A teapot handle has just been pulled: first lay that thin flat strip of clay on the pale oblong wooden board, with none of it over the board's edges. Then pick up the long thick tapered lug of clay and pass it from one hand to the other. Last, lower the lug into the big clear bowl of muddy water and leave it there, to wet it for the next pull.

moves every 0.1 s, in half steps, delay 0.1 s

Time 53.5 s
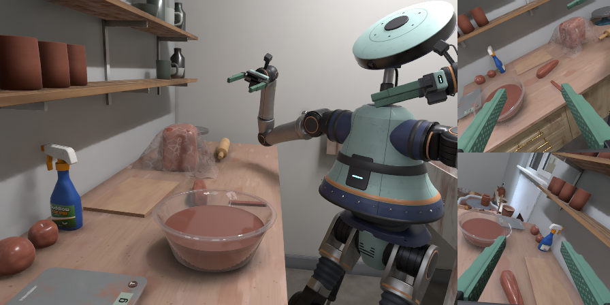C513 R508510547447516417418468547080e544569616 L587515455415536538548523585080e650553395

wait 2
R500502498500500498500
R498504496498500496500
R497508494499500494500
R495512491497500492500e497506494
R493516489497498488500e491508489
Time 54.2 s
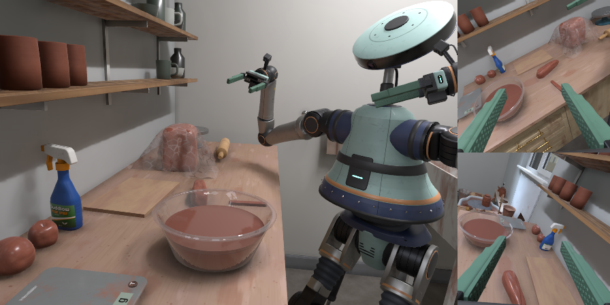C513 R508512545447518417416472547080e544570615 L587515455415536538548523585080e650553395

R493518487497498486500e491508489
R494522483496500481500e491508489
R494526479496500479500e489510487
R492528475496498478500e489512487
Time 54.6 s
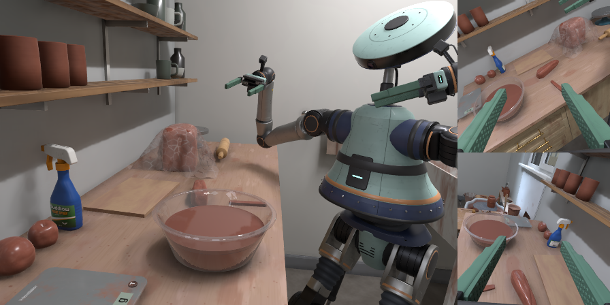C513 R506516542450521416413483547080e542572613 L587515455415536538548523585080e650553395

R495530473494498475500e489512485
R495532469495498473500e488512483
R498534464497498472500e484512478
R500536460497496472500e484510476
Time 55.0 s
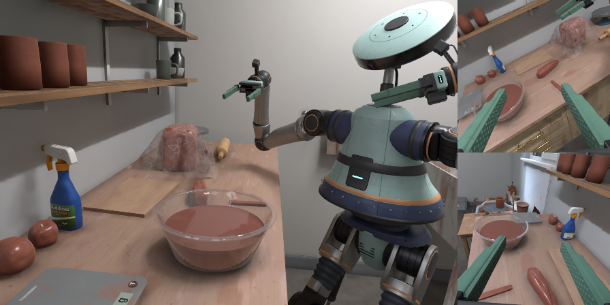C513 R505523536456527414411502546080e539574609 L587515455415536538548523585080e650553395

R502538458497496470500e484512476
R505538454499496468500e481510474
R509538449501496468500e479508472
R514540445501498468500e479510468
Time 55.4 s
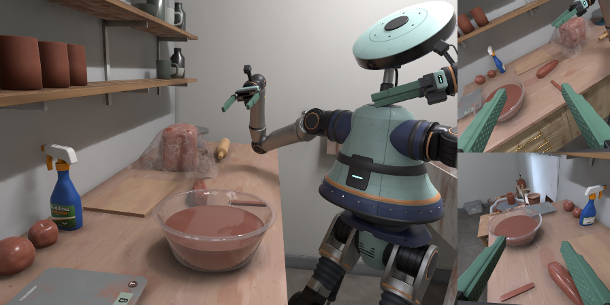C513 R506531526466535413413523543080e535576603 L587515455415536538548523585080e650553395

R520542444503498466500e477510466
R524540440503496466500e478508464
R528538439505496468500e476502461
R532540439509496469500e474500459
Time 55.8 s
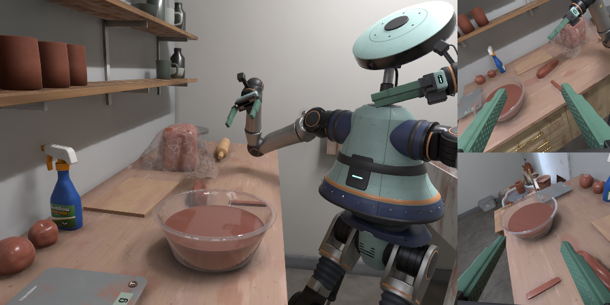C513 R510540513479544413420544541080e530577595 L587515455415536538548523585080e650553395

R536540439511498469500e474496457
R542540440513498471500e474494455
R546540442515498473500e476490457
R550542445519500476500e475486453
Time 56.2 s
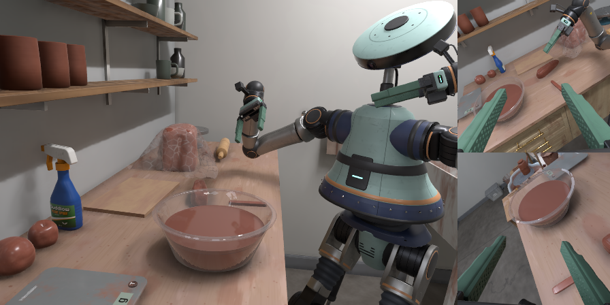C513 R519549498493557418432558546080e524576586 L587515455415536538548523585080e650553395

R551540449520502478500e475484453
R551542453522504482500e475480453
R550544459524504484500e476476455
R552544465524506486500e478474456
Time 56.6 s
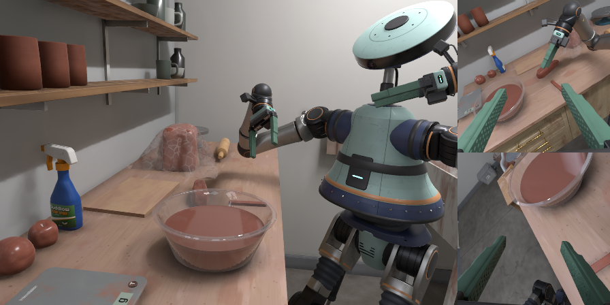C513 R530559488500570428442558557080e519571575 L587515455415536538548523585080e650553395

R549546471525508490500e480470456
R545546476525510494500e482468456
R540548484526512499500e484464456
R533548491526514501500e486460460
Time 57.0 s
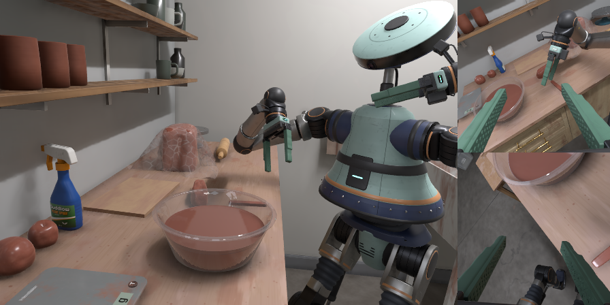C513 R539567482500581441448551569080e515564566 L587515455415536538548523585080e650553395

R526548497524516504500e490458461
R520546502523516508500e490458465
R513546507523518510500e491454465
R503542512521520514500e493452471
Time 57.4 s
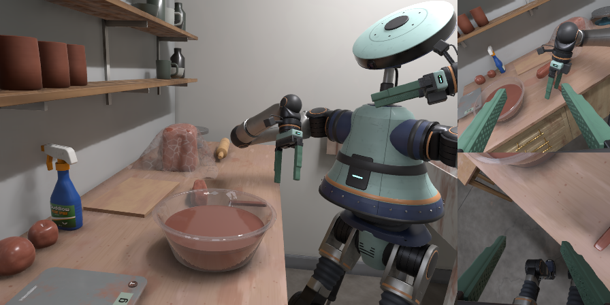C513 R544578482490590458456534583080e512555558 L587515455415536538548523585080e650553395

R496538516518520516500e497456470
R490536519518522518500e497456472
R484534522516522520500e498456476
R475528526514522522500e502452478
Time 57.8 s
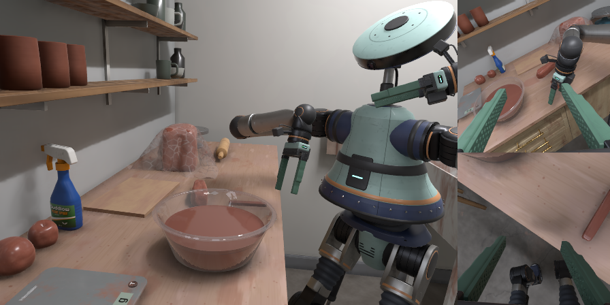C513 R543586485473592473467517593080e512546552 L587515454415536538548523585080e650553395

R473524527512522521500e502456482
R469518527508522523500e504456484
R467514529508520523500e506458484
R465510531506520523500e507460487
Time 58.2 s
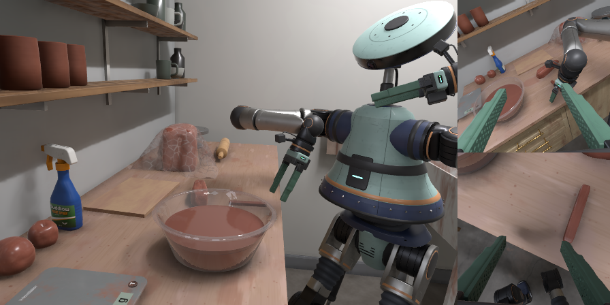C513 R536592492452587488483504598080e513536548 L587515455415536538548523585080e650553395

R465506529506518523500e505466488
R463502528504518522500e509466487
R465498527502516520500e507464495
R467498525502514518500e507470495
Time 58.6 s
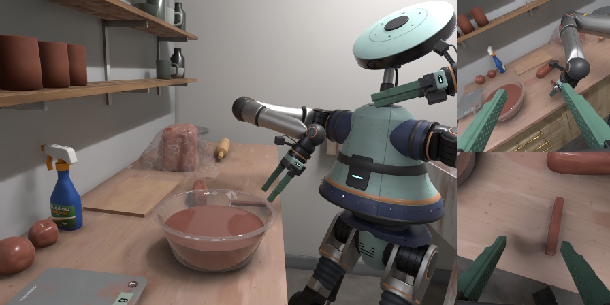C513 R529592497439579497495500600080e514528546 L587515454415536538548523585080e650553395

R470496523502514516500e507474495
R472494521500512516500e506474497
R476494518501510514500e507480495
R480494516501508512500e504484496
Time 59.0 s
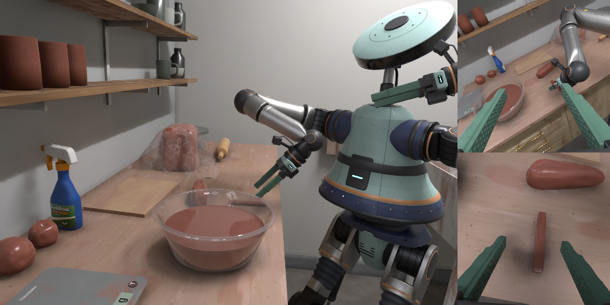C513 R523591502430571503504500600080e516523545 L587515454415536538548523585080e650553395

R482494514501508510500e504488496
R487496511499506508500e504490496
R491498507499504506500e502492498
R496498504
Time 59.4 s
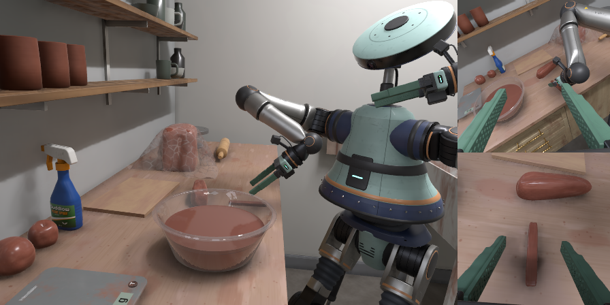C513 R519590505425566507510500600080e516521545 L587515455415536538548523585080e650553395

hold
hold
R496514500500500500460
R494530497500500500460
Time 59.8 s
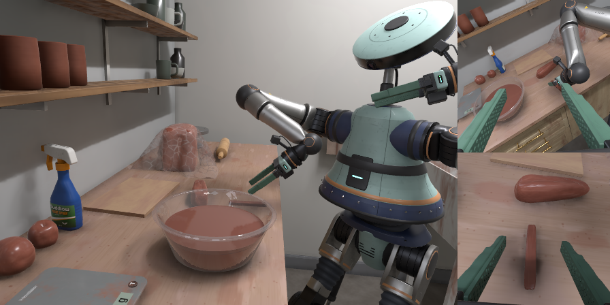C513 R519591505425565507510500600074e516522545 L587515455415536538548523585080e650553395

R494538497500500500460
R494540499500500500465
R496534500
R496526500
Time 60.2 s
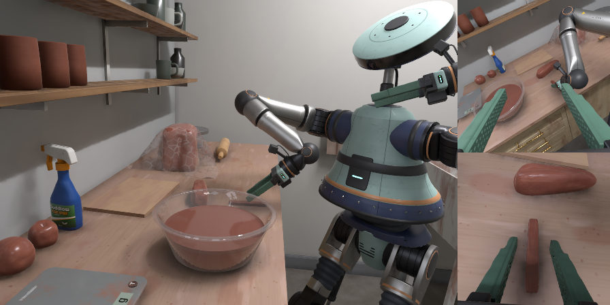C513 R517599505425565508510500599038e515527542 L587515455415536538548523585080e650553395

R498520500
R498518502
R498512500
R500504500
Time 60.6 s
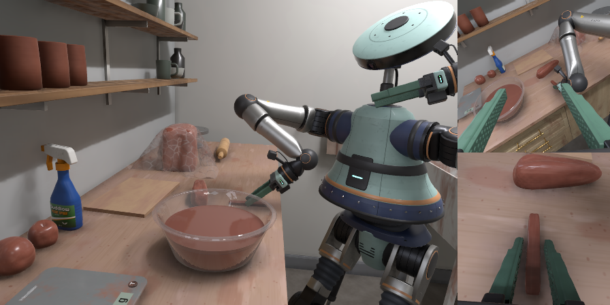C513 R517603505425565508510500600030e515529542 L587515455415536538548523585080e650553395

hold
hold
R500500500500500500497
R500500500500500500496
hold
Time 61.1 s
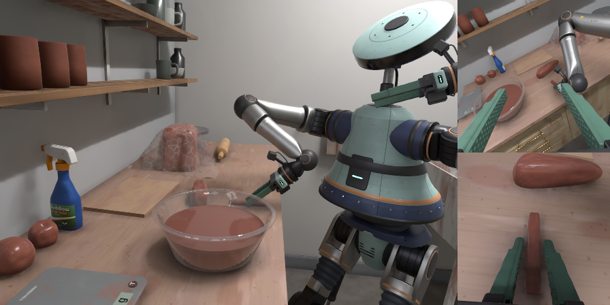C513 R517603505425565507510500600026e515529542 L587515455415536538548523585080e650553395

R500500500500500500497
hold
R500500500500500500497
hold
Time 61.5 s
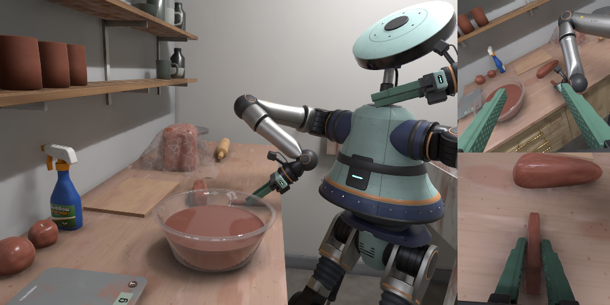C513 R517603505425565507510500600020e515529542 L587515455415536538548523585080e650553395

R500500500500500500497
hold
hold
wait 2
R494480497
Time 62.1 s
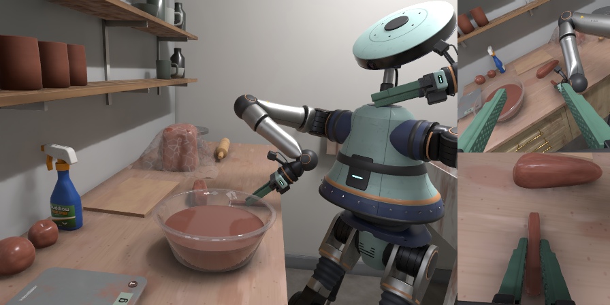C513 R517603505425565507510500600018e515529542 L587515455415536538548523585080e650553395

R488456495
R474432495502498500500e504450539
R458418496e506444555
R442414498502498502500e507448569
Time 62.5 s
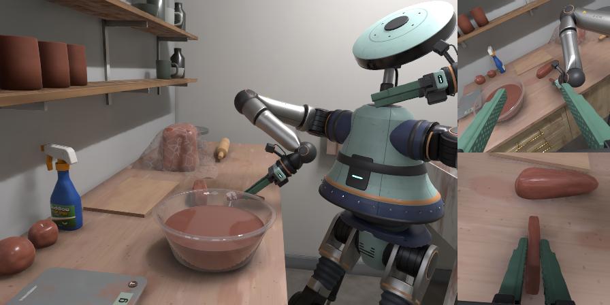C513 R513592504424565507509499600018e516520550 L587515454415536538548523585080e650553395

R429422503502496502500e508462575
R415432505502492504500
R407444507502490504500
R398456510502490504500
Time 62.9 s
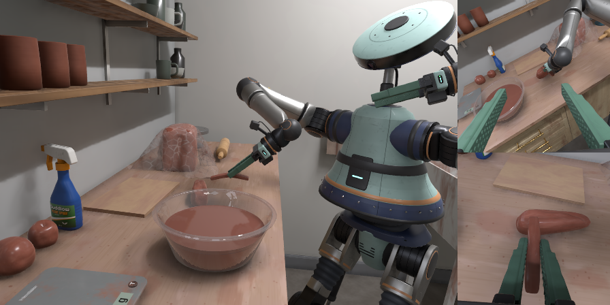C513 R496576505423564505505498600018e517515567 L587515454415536538548523585080e650553395

R396468512502488504500
R392480513502486504500
R392490513500486504500e505518549
R390500513500484504500e504524543
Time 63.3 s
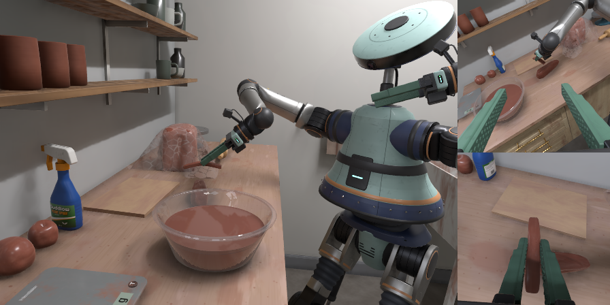C513 R470570508422562498495497600018e518518579 L587515455415536538548523585080e650553395

R394506511500484504500e498540538
R394518513498482504497e497544530
R394526515497482506496e498534522
R398532514497480506500e497528512
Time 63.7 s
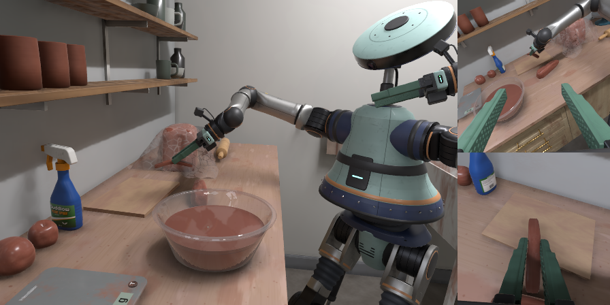C513 R450572511421560489485498599016e518526585 L587515455415536538548523585080e650553395

R400540512498478504500e496524504
R410548511496478504500e492532497
R423550508496480504500e491538493
R447548505496484504500
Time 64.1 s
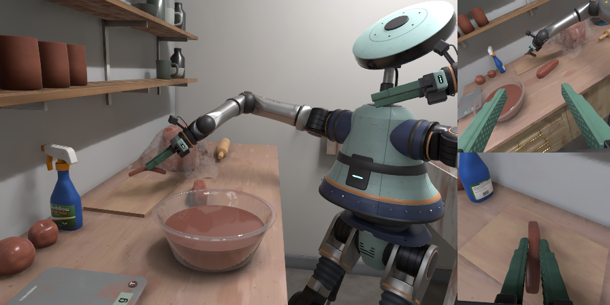C513 R429580514422557476470499595015e517532585 L587515455415536538548523585080e650553395

R470540501498486502500
R488524499
hold
hold
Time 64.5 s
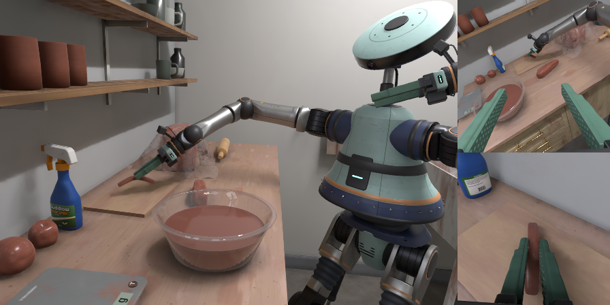C513 R423587515423556469463500593015e516535584 L587515455415536538548523585080e650553395

hold
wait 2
R500516498
R500534496
R500540496
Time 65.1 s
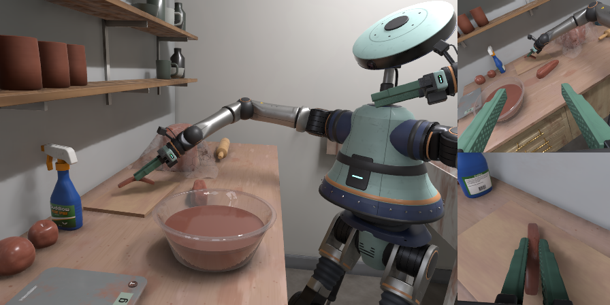C513 R423589514423556469463500593015e515537583 L587515455415536538548523585080e650553395

R500536498
R500532500
R502526500500500500520
R502516500
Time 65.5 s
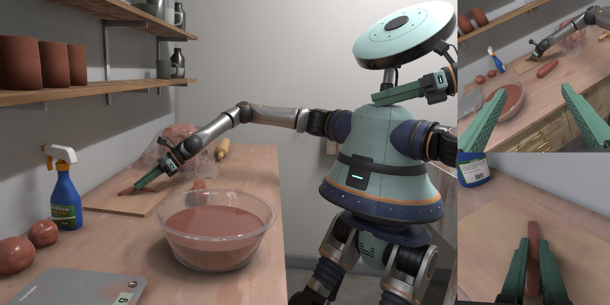C513 R423597514423556469463500593017e515540582 L587515455415536538548523585080e650553395

hold
hold
hold
hold
R506480503500498500500
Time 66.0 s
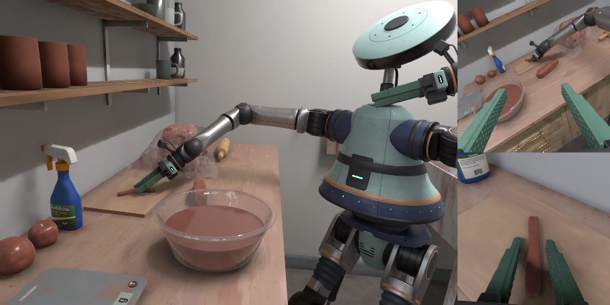C513 R423598514423556469463500593035e515540582 L587515455415536538548523585080e650553395

R514458503500494498500
R530432505500488496500e518464540
R544420506501480494540
R554424505501472492540
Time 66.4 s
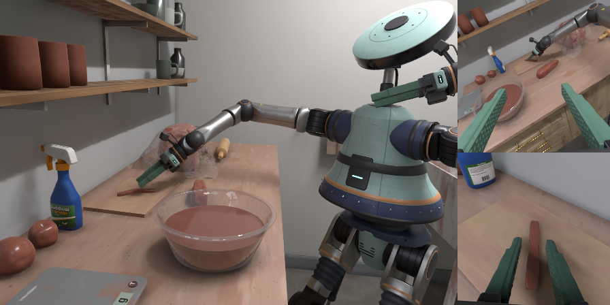C513 R428587515426557465457500590035e518534590 L587515454415536538548523585080e650553395

R558438506501466490540e530502559
R560454506503462492534e527512551
R559470508503460492500e526510543
R558476506501460494500
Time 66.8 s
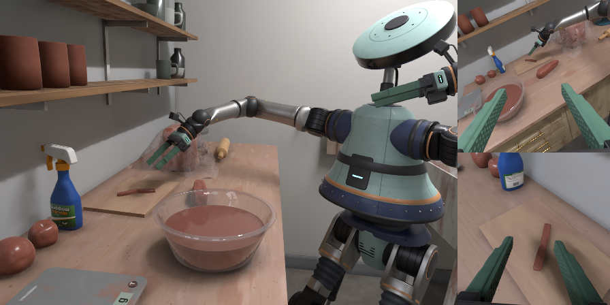C513 R442574517443562447433502574073e525535601 L587515455415536538548523585080e650553395

R556482506498460496500
R556490508500460498500
R555494510500460498500
R553498511498460498500
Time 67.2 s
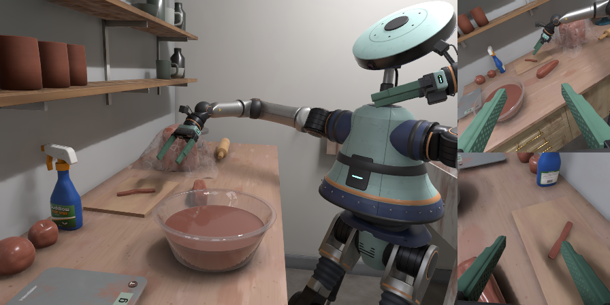C513 R453572518459563434416503554080e529538608 L587515455415536538548523585080e650553395

R551504513498462500500
R553508513500462500500
R551510511500460502500
R549516513498460502500
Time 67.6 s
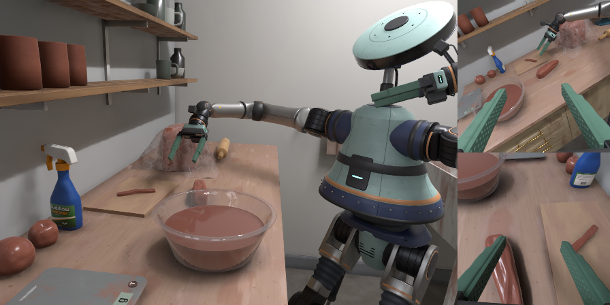C513 R464572521480563425404503528080e532541611 L587515455415536538548523585080e650553395

R547522513496462502500
R541528510496462504500
R538532506498464504500
R526532501498474502500
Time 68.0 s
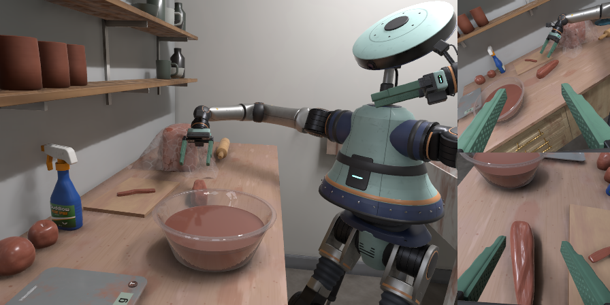C513 R475579523503560420400501497080e532542611 L587515455415536538548523585080e650553395

R514530497498482502500
R506518497500490502500
hold
hold
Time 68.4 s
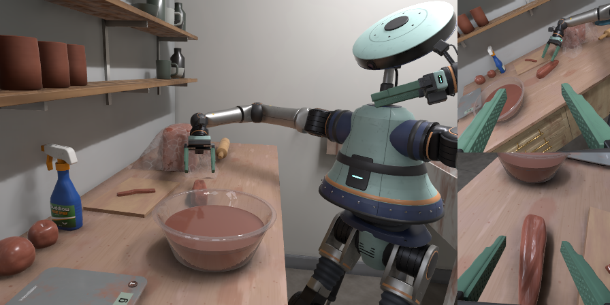C513 R477583522509560420401500488080e531542610 L587515454415536538548523585080e650553395

hold
R498516496500502500500
R501534492
R501552486500502500500
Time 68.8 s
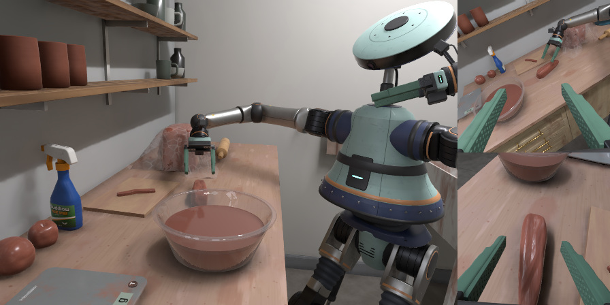C513 R477586522509560420401500489080e530542609 L587515455415536538548523585080e650553395

R502560484500504500496
R501554486
R501544490e491500491
R501534492e491498491
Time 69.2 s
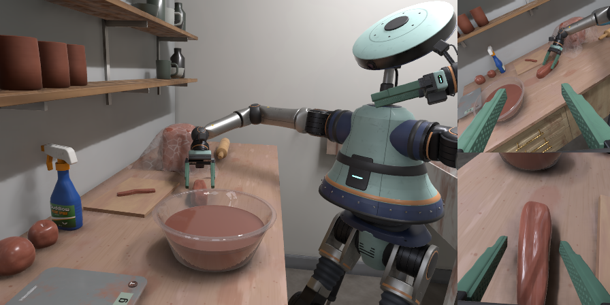C513 R477597518507560420400500491076e528543607 L587515455415536538548523585080e650553395

R501528494e493500493
R500516496e496502498
Re498502500
hold
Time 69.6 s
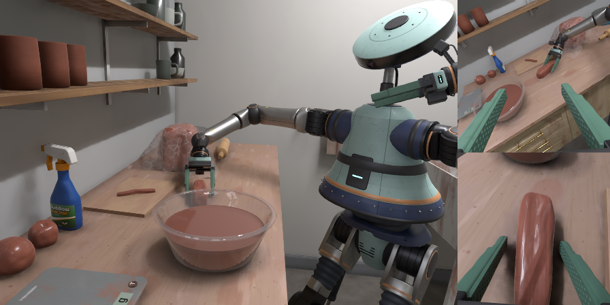C513 R477601517507560420400500491076e527543606 L587515454415536538548523585080e650553395

R500500500500500500492
hold
hold
R500500500500500500492
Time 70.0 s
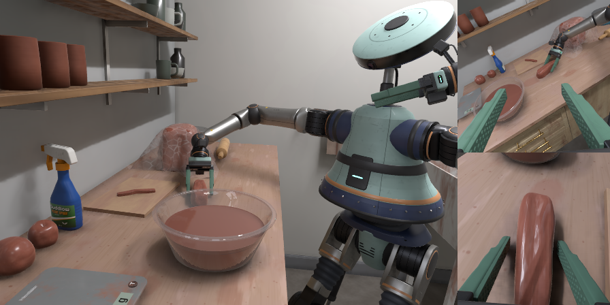C513 R477601517507560420400500491064e527543606 L587515455415536538548523585080e650553395

hold
R500500500500500500492
hold
R500500500500500500492
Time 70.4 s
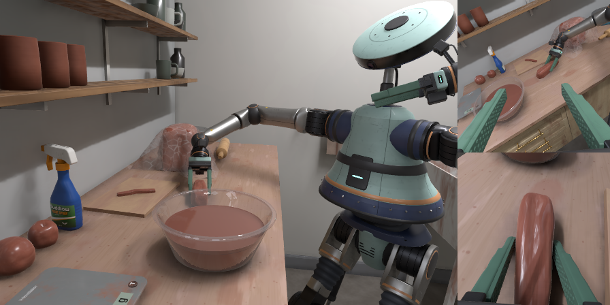C513 R477601517507560420400500491053e527543606 L587515455415536538548523585080e650553395

hold
R502500500500500500492
hold
hold
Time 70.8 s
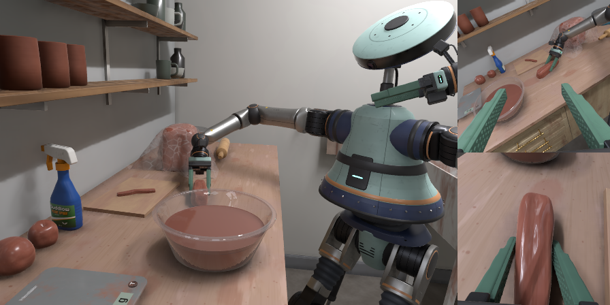C513 R477601517507560420400500491047e528543606 L587515455415536538548523585080e650553395

hold
R502500500500500500492
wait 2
R502482498 L484506502494502499500
R504460496500498498500 L465514507486506499500
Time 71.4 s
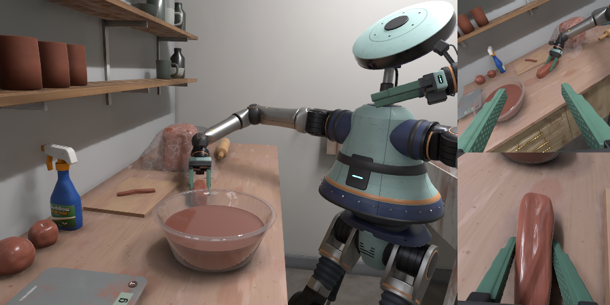C513 R477601518507560421400500491047e528543606 L586516455415537538548524584080e649553395

R506428484498496500500 L443522510480510496500
R517408476496494500500 L426530513472512495500
R528404465494494497500 L418536518468514499500
R536410457494492495500 L413540521466512501500
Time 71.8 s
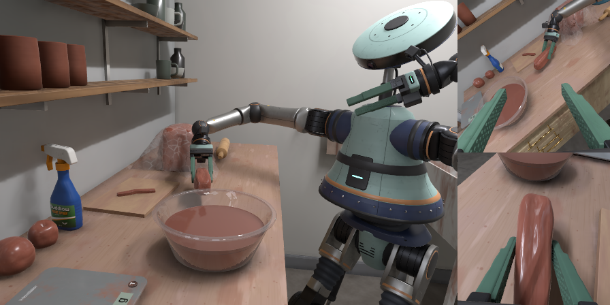C513 R481584513511560420401501487047e529541607 L571522458420546538557538573080e638551397

R546418446496490496500e493478487 L411542525466510501500
R552426439496488498500 L411542527466510503500
R559432436496486498500 L410546531465510507500
R563440434498484496500 L410548531465508507500
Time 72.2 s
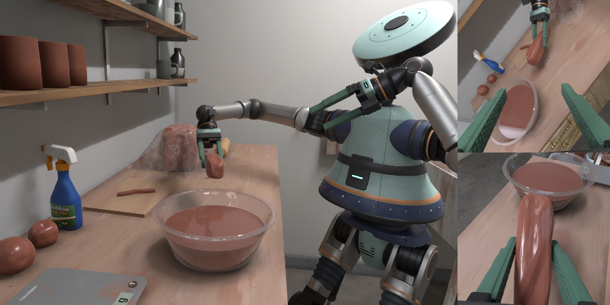C513 R492569500519558421402503479047e526537603 L551531464422554531561556556080e624549402

R565448434500482498500 L412548531465508507500
R569452433500480498500e478466456 L410548533465508509500
R569460437500480500500 L415548530469506509500
R564464442502482500500 L423546526475506510500
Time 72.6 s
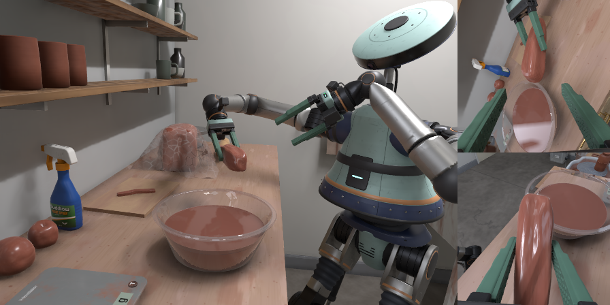C513 R506559486531559425406505465047e521530594 L533542471421557522561570537080e612549409

R553474457502486500500 L440536518481504508500
R535482471502490500500 L459526510489502505500
R517490488 L479514506496500502500
R504494496498498500500
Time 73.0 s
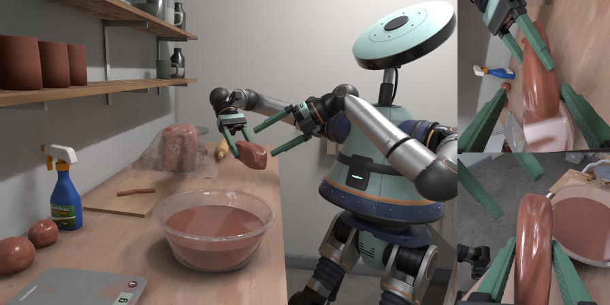C513 R515556479536561430409505458046e519527588 L523548474419556518559575528080e607550413

hold
hold
hold
hold
L490514503
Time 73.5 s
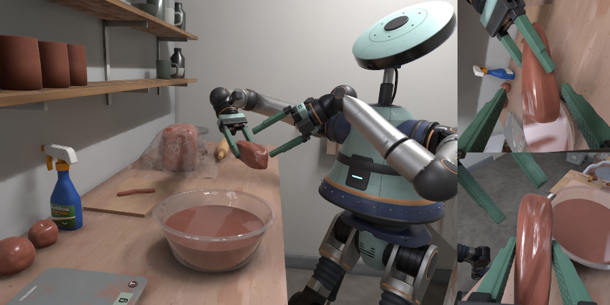C513 R514556479536561429410505458046e519527588 L523548474419556518559575529080e607550413

L477530508
L469536509
L467532511
L469526509
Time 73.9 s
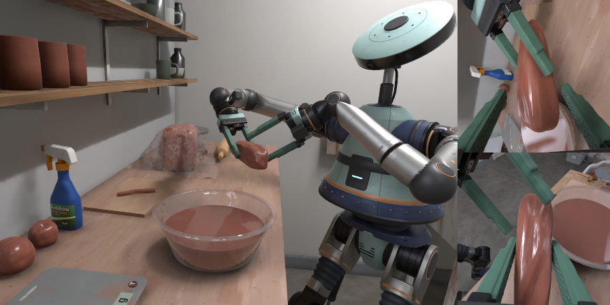C513 R514556479536561429410505458046e519527588 L518554475419556518559575529080e605553416

L473520505
L486510503
R502496500
L502500500
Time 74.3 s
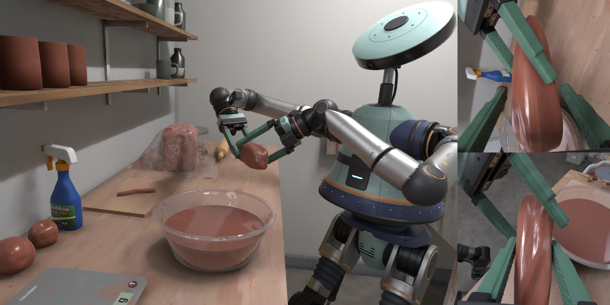C513 R514556479536561429410505458046e519527588 L513558477419556518559575529080e604554417

L500500500500500500493
hold
L500500502
L500500502500500502493
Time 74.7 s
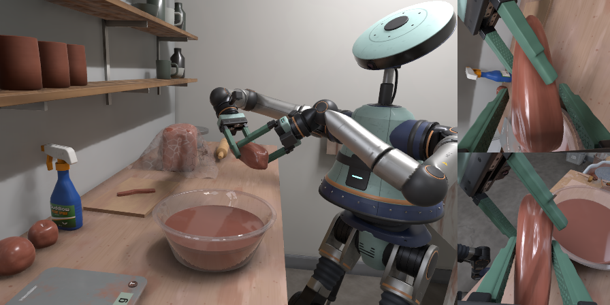C513 R514556479536561429410505458046e519527588 L513558477419556518559575529073e604555417

hold
L502500500500500500493
hold
L502498500500500500493
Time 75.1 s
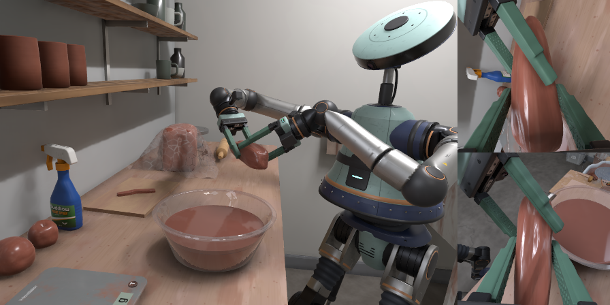C513 R515556479536561429410505458046e519527588 L513558477419556518559576529062e604555417

hold
L500500500
hold
L500500500500500500493
hold
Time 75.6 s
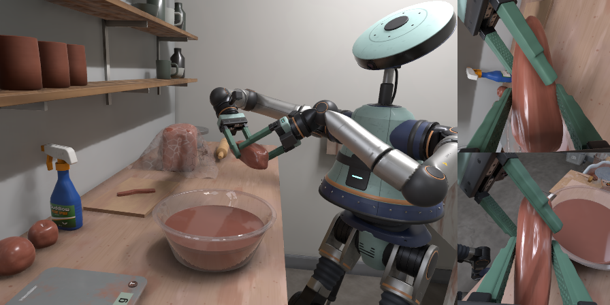C513 R514556479536561429410505458046e519527588 L513558477419556518559576529059e604555417

hold
R500498500500500500516
L502500500500500500493
hold
R502504502 L500492500500500502500
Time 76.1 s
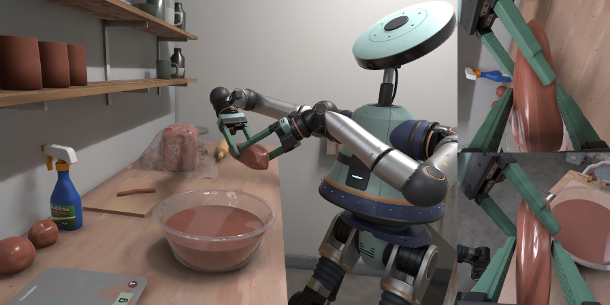C513 R514555479536561429409505458062e519527587 L513559477419556518559575529057e604555417

hold
hold
R497494510500500500518
R490482523
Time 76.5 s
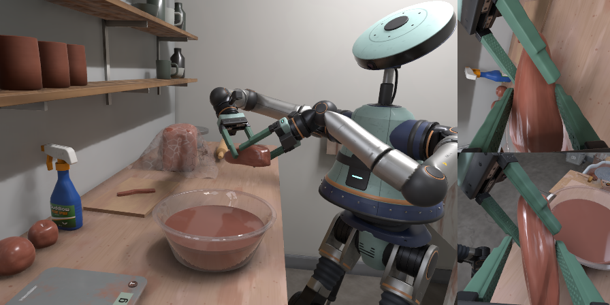C513 R514556479536561429410505458062e519527588 L513558477419556518559576528057e604555418

R479468544 L502494500500500500492
R474460562
R470458577 L498496496502498500500
R469460589 L495496485506492499500
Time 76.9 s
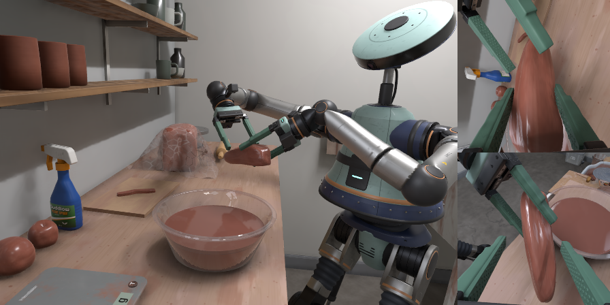C513 R510549490536561429409505458080e522528595 L513558477420557518559575528055e604554418

R468466595e522508540 L493496473509484493500
R471474592e522506536 L488496463513480487500
R476482580 L485494454518476486500
R484488559 L485494450518472486500
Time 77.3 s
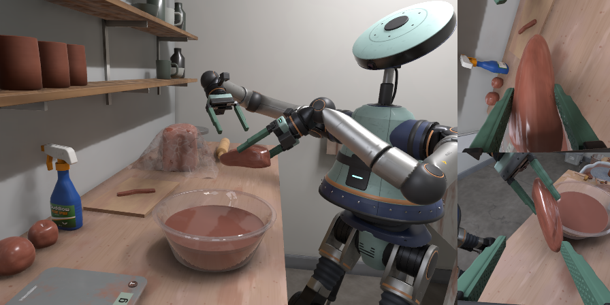C513 R503542510536560429409504458080e527531603 L511558470422562513561568542055e603553418

R490492535 L485494450517472488500
R496496516 L485494452519472488500
L485494452520470486500
L487492454520470486500
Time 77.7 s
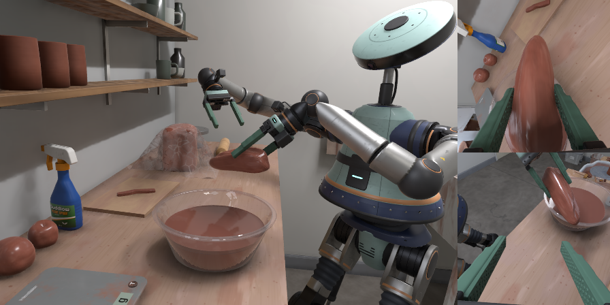C513 R501541516536561429409505458080e528531605 L507558459428569506557554562055e601550420

L487490454519472488500
L486494456519472490500
L486494458519472490500
L488494461519472490500
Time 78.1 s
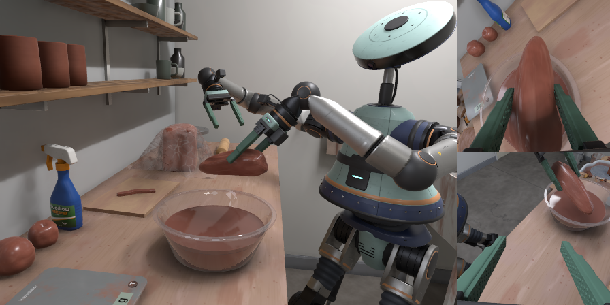C513 R501541516536561429410505458080e528531604 L503558448435576501544536582055e599546422

L488494461521472490500
L488494459521472490500
L488494459521472490500
L488492463521472490500
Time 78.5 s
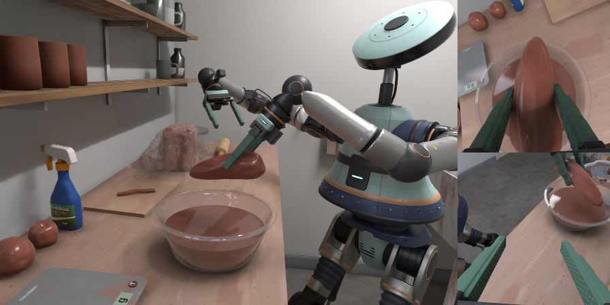C513 R501541516536561429410505458080e528531604 L500558440442582501528519594054e596542426

L488494463521472490500
L490494465519474490500
L491494471515478491500
L494492479511482495500
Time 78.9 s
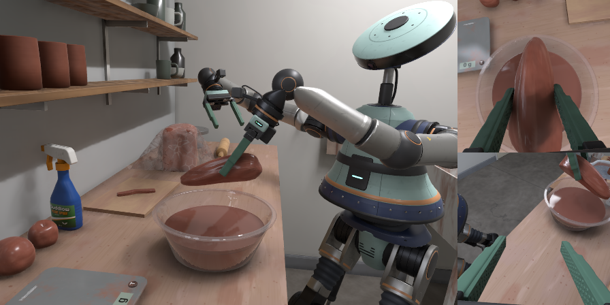C513 R501541516536561429410505458080e528531604 L498558432449586503510503599054e593535431

L497494488506490499500
hold
hold
hold
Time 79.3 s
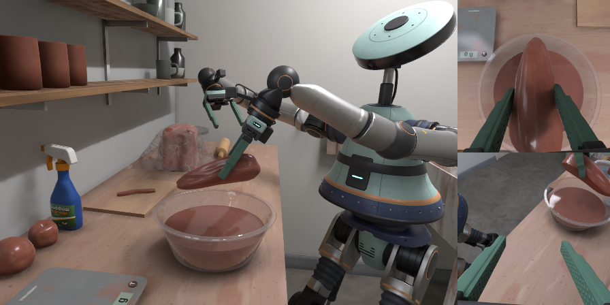C513 R501541516536561429410505458080e528531604 L497557431450587503506500600054e592533433

L502496500500498500492
hold
L500494500500500502500
hold
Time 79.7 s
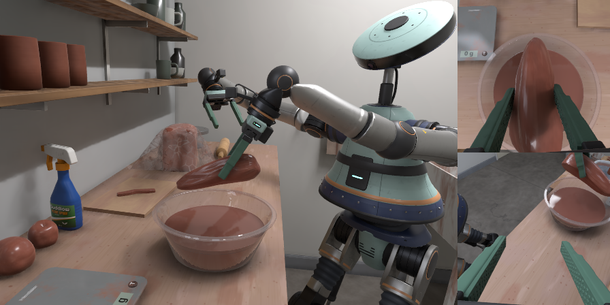C513 R501541516536561429410505458080e528531604 L497557431450587503505500600053e592533433

hold
L502514502
L502538502
L502566502
Re500502500 L500582502e505566486
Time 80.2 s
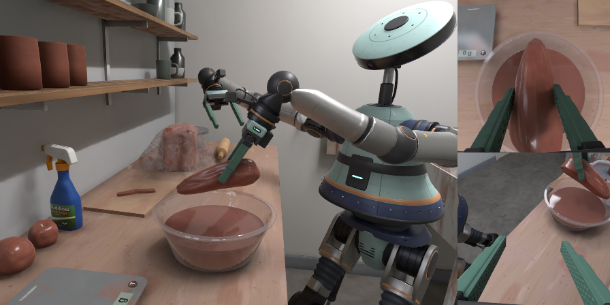C513 R501541516536561429410505458080e528531604 L497563431450586502505500600053e593540430

L500592504e505570490
L500592504e509564491
L502582500500500500500e509550493
L502562500e509536495
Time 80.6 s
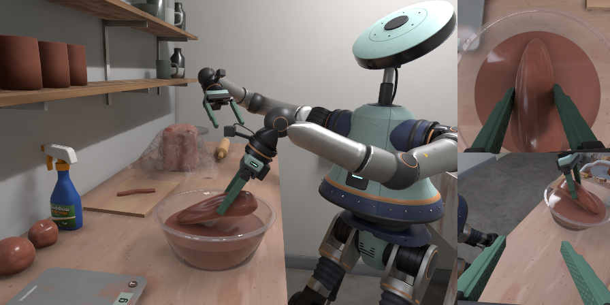C513 R501541516536561429410505458080e528532604 L497586431450587503505500600053e595554428

L500550502
L500546500
L502548498
L502546498
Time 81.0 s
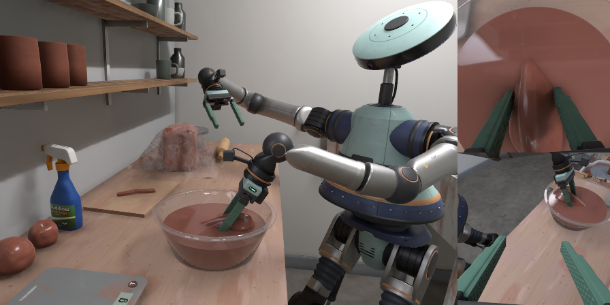C513 R501541516536561429410505458080e528532604 L497595432450586503506500600053e597560428

L500544500
L498542502500500498518
L498530502
hold
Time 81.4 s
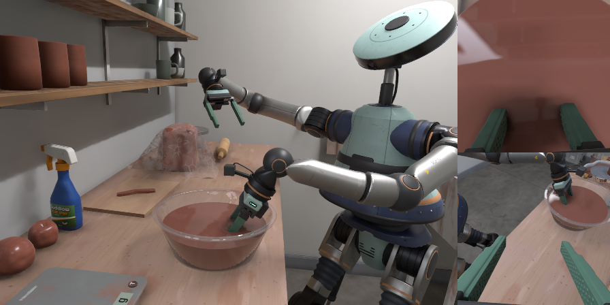C513 R502541516536561429410505458080e528532604 L497604432450586503506500600064e597563428

hold
hold
hold
hold
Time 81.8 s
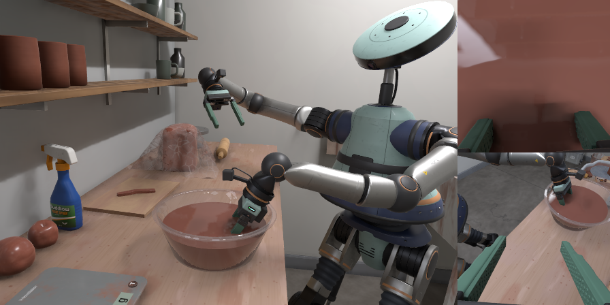C513 R501541516536561429410505458080e528532604 L497604432450587503506500600071e597563429

L506480501500500500509
L512454499500500502500
L520428498501500506500
L528412501501500508500
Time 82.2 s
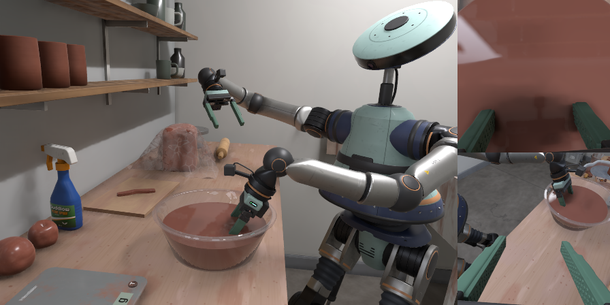C513 R501541516536561429410505458080e528532604 L499598432449586503506500600080e599561425

L536398500501500514500
L542398500502500520500
L546404499501502526500e549512457
L546418499501502528500
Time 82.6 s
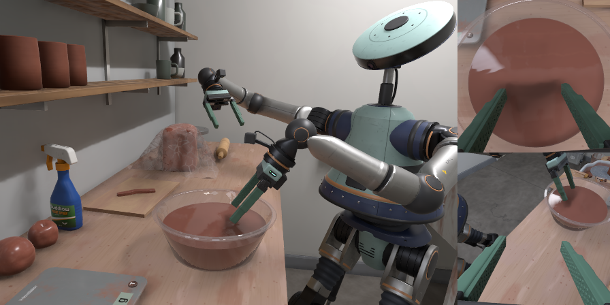C513 R501541516536561429410505458080e528532604 L507576431438579503505500600080e608560415

L538440498502500524500
L526462499502500518500
L512482501
L502494500
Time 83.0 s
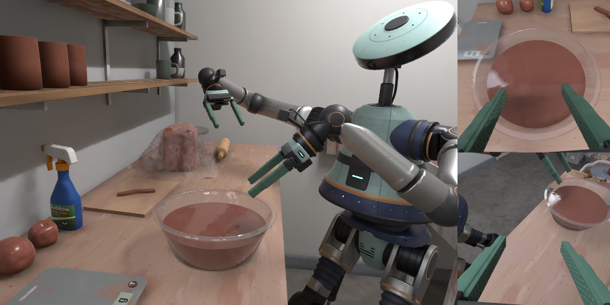C513 R501541516536561429410505458080e528532604 L514564431426567504505500600080e615563411

hold
L500500500500500502500
L500500500
L500500500500500500500
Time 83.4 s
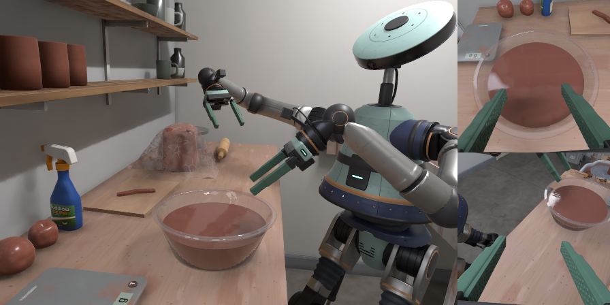C513 R501541516536561429410505458080e528532604 L514564431426567504505500600080e615563411

hold
hold
hold
hold
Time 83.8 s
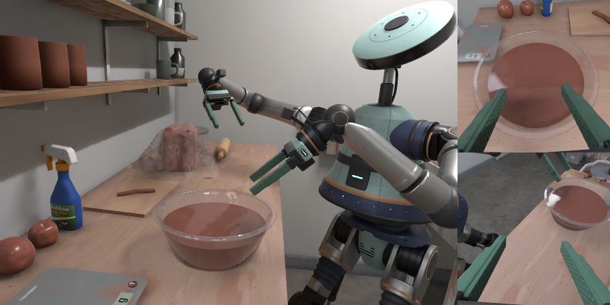C513 R501541516536561429410505458080e528532604 L514564431426567504505500600080e615563411

hold
hold
hold
hold
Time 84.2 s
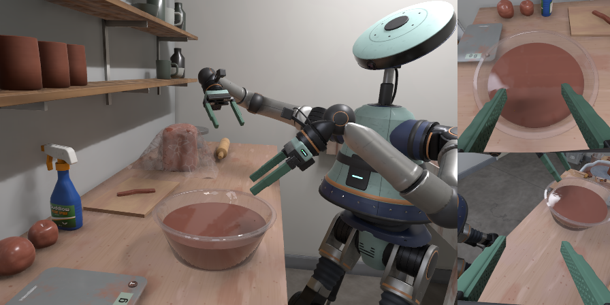C513 R501541516536561429410505458080e528532604 L514564431426567504505500600080e615563411

hold
hold
hold
hold
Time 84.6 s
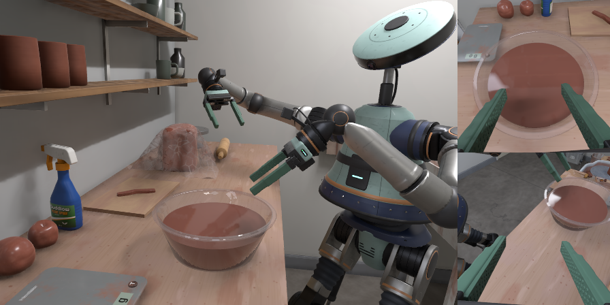C513 R501541516536561429410505458080e528532604 L514564431426567504505500600080e615563411

hold
hold
hold
hold
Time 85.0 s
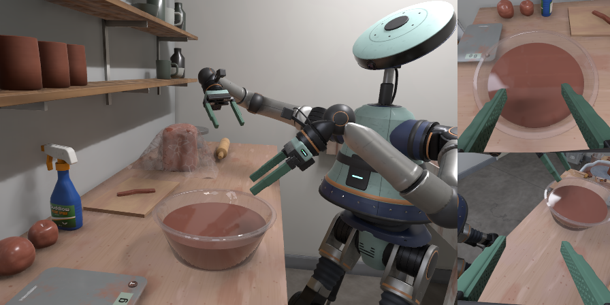C513 R501541516536561429410505458080e528532604 L514564431426567504505500600080e615563411

done
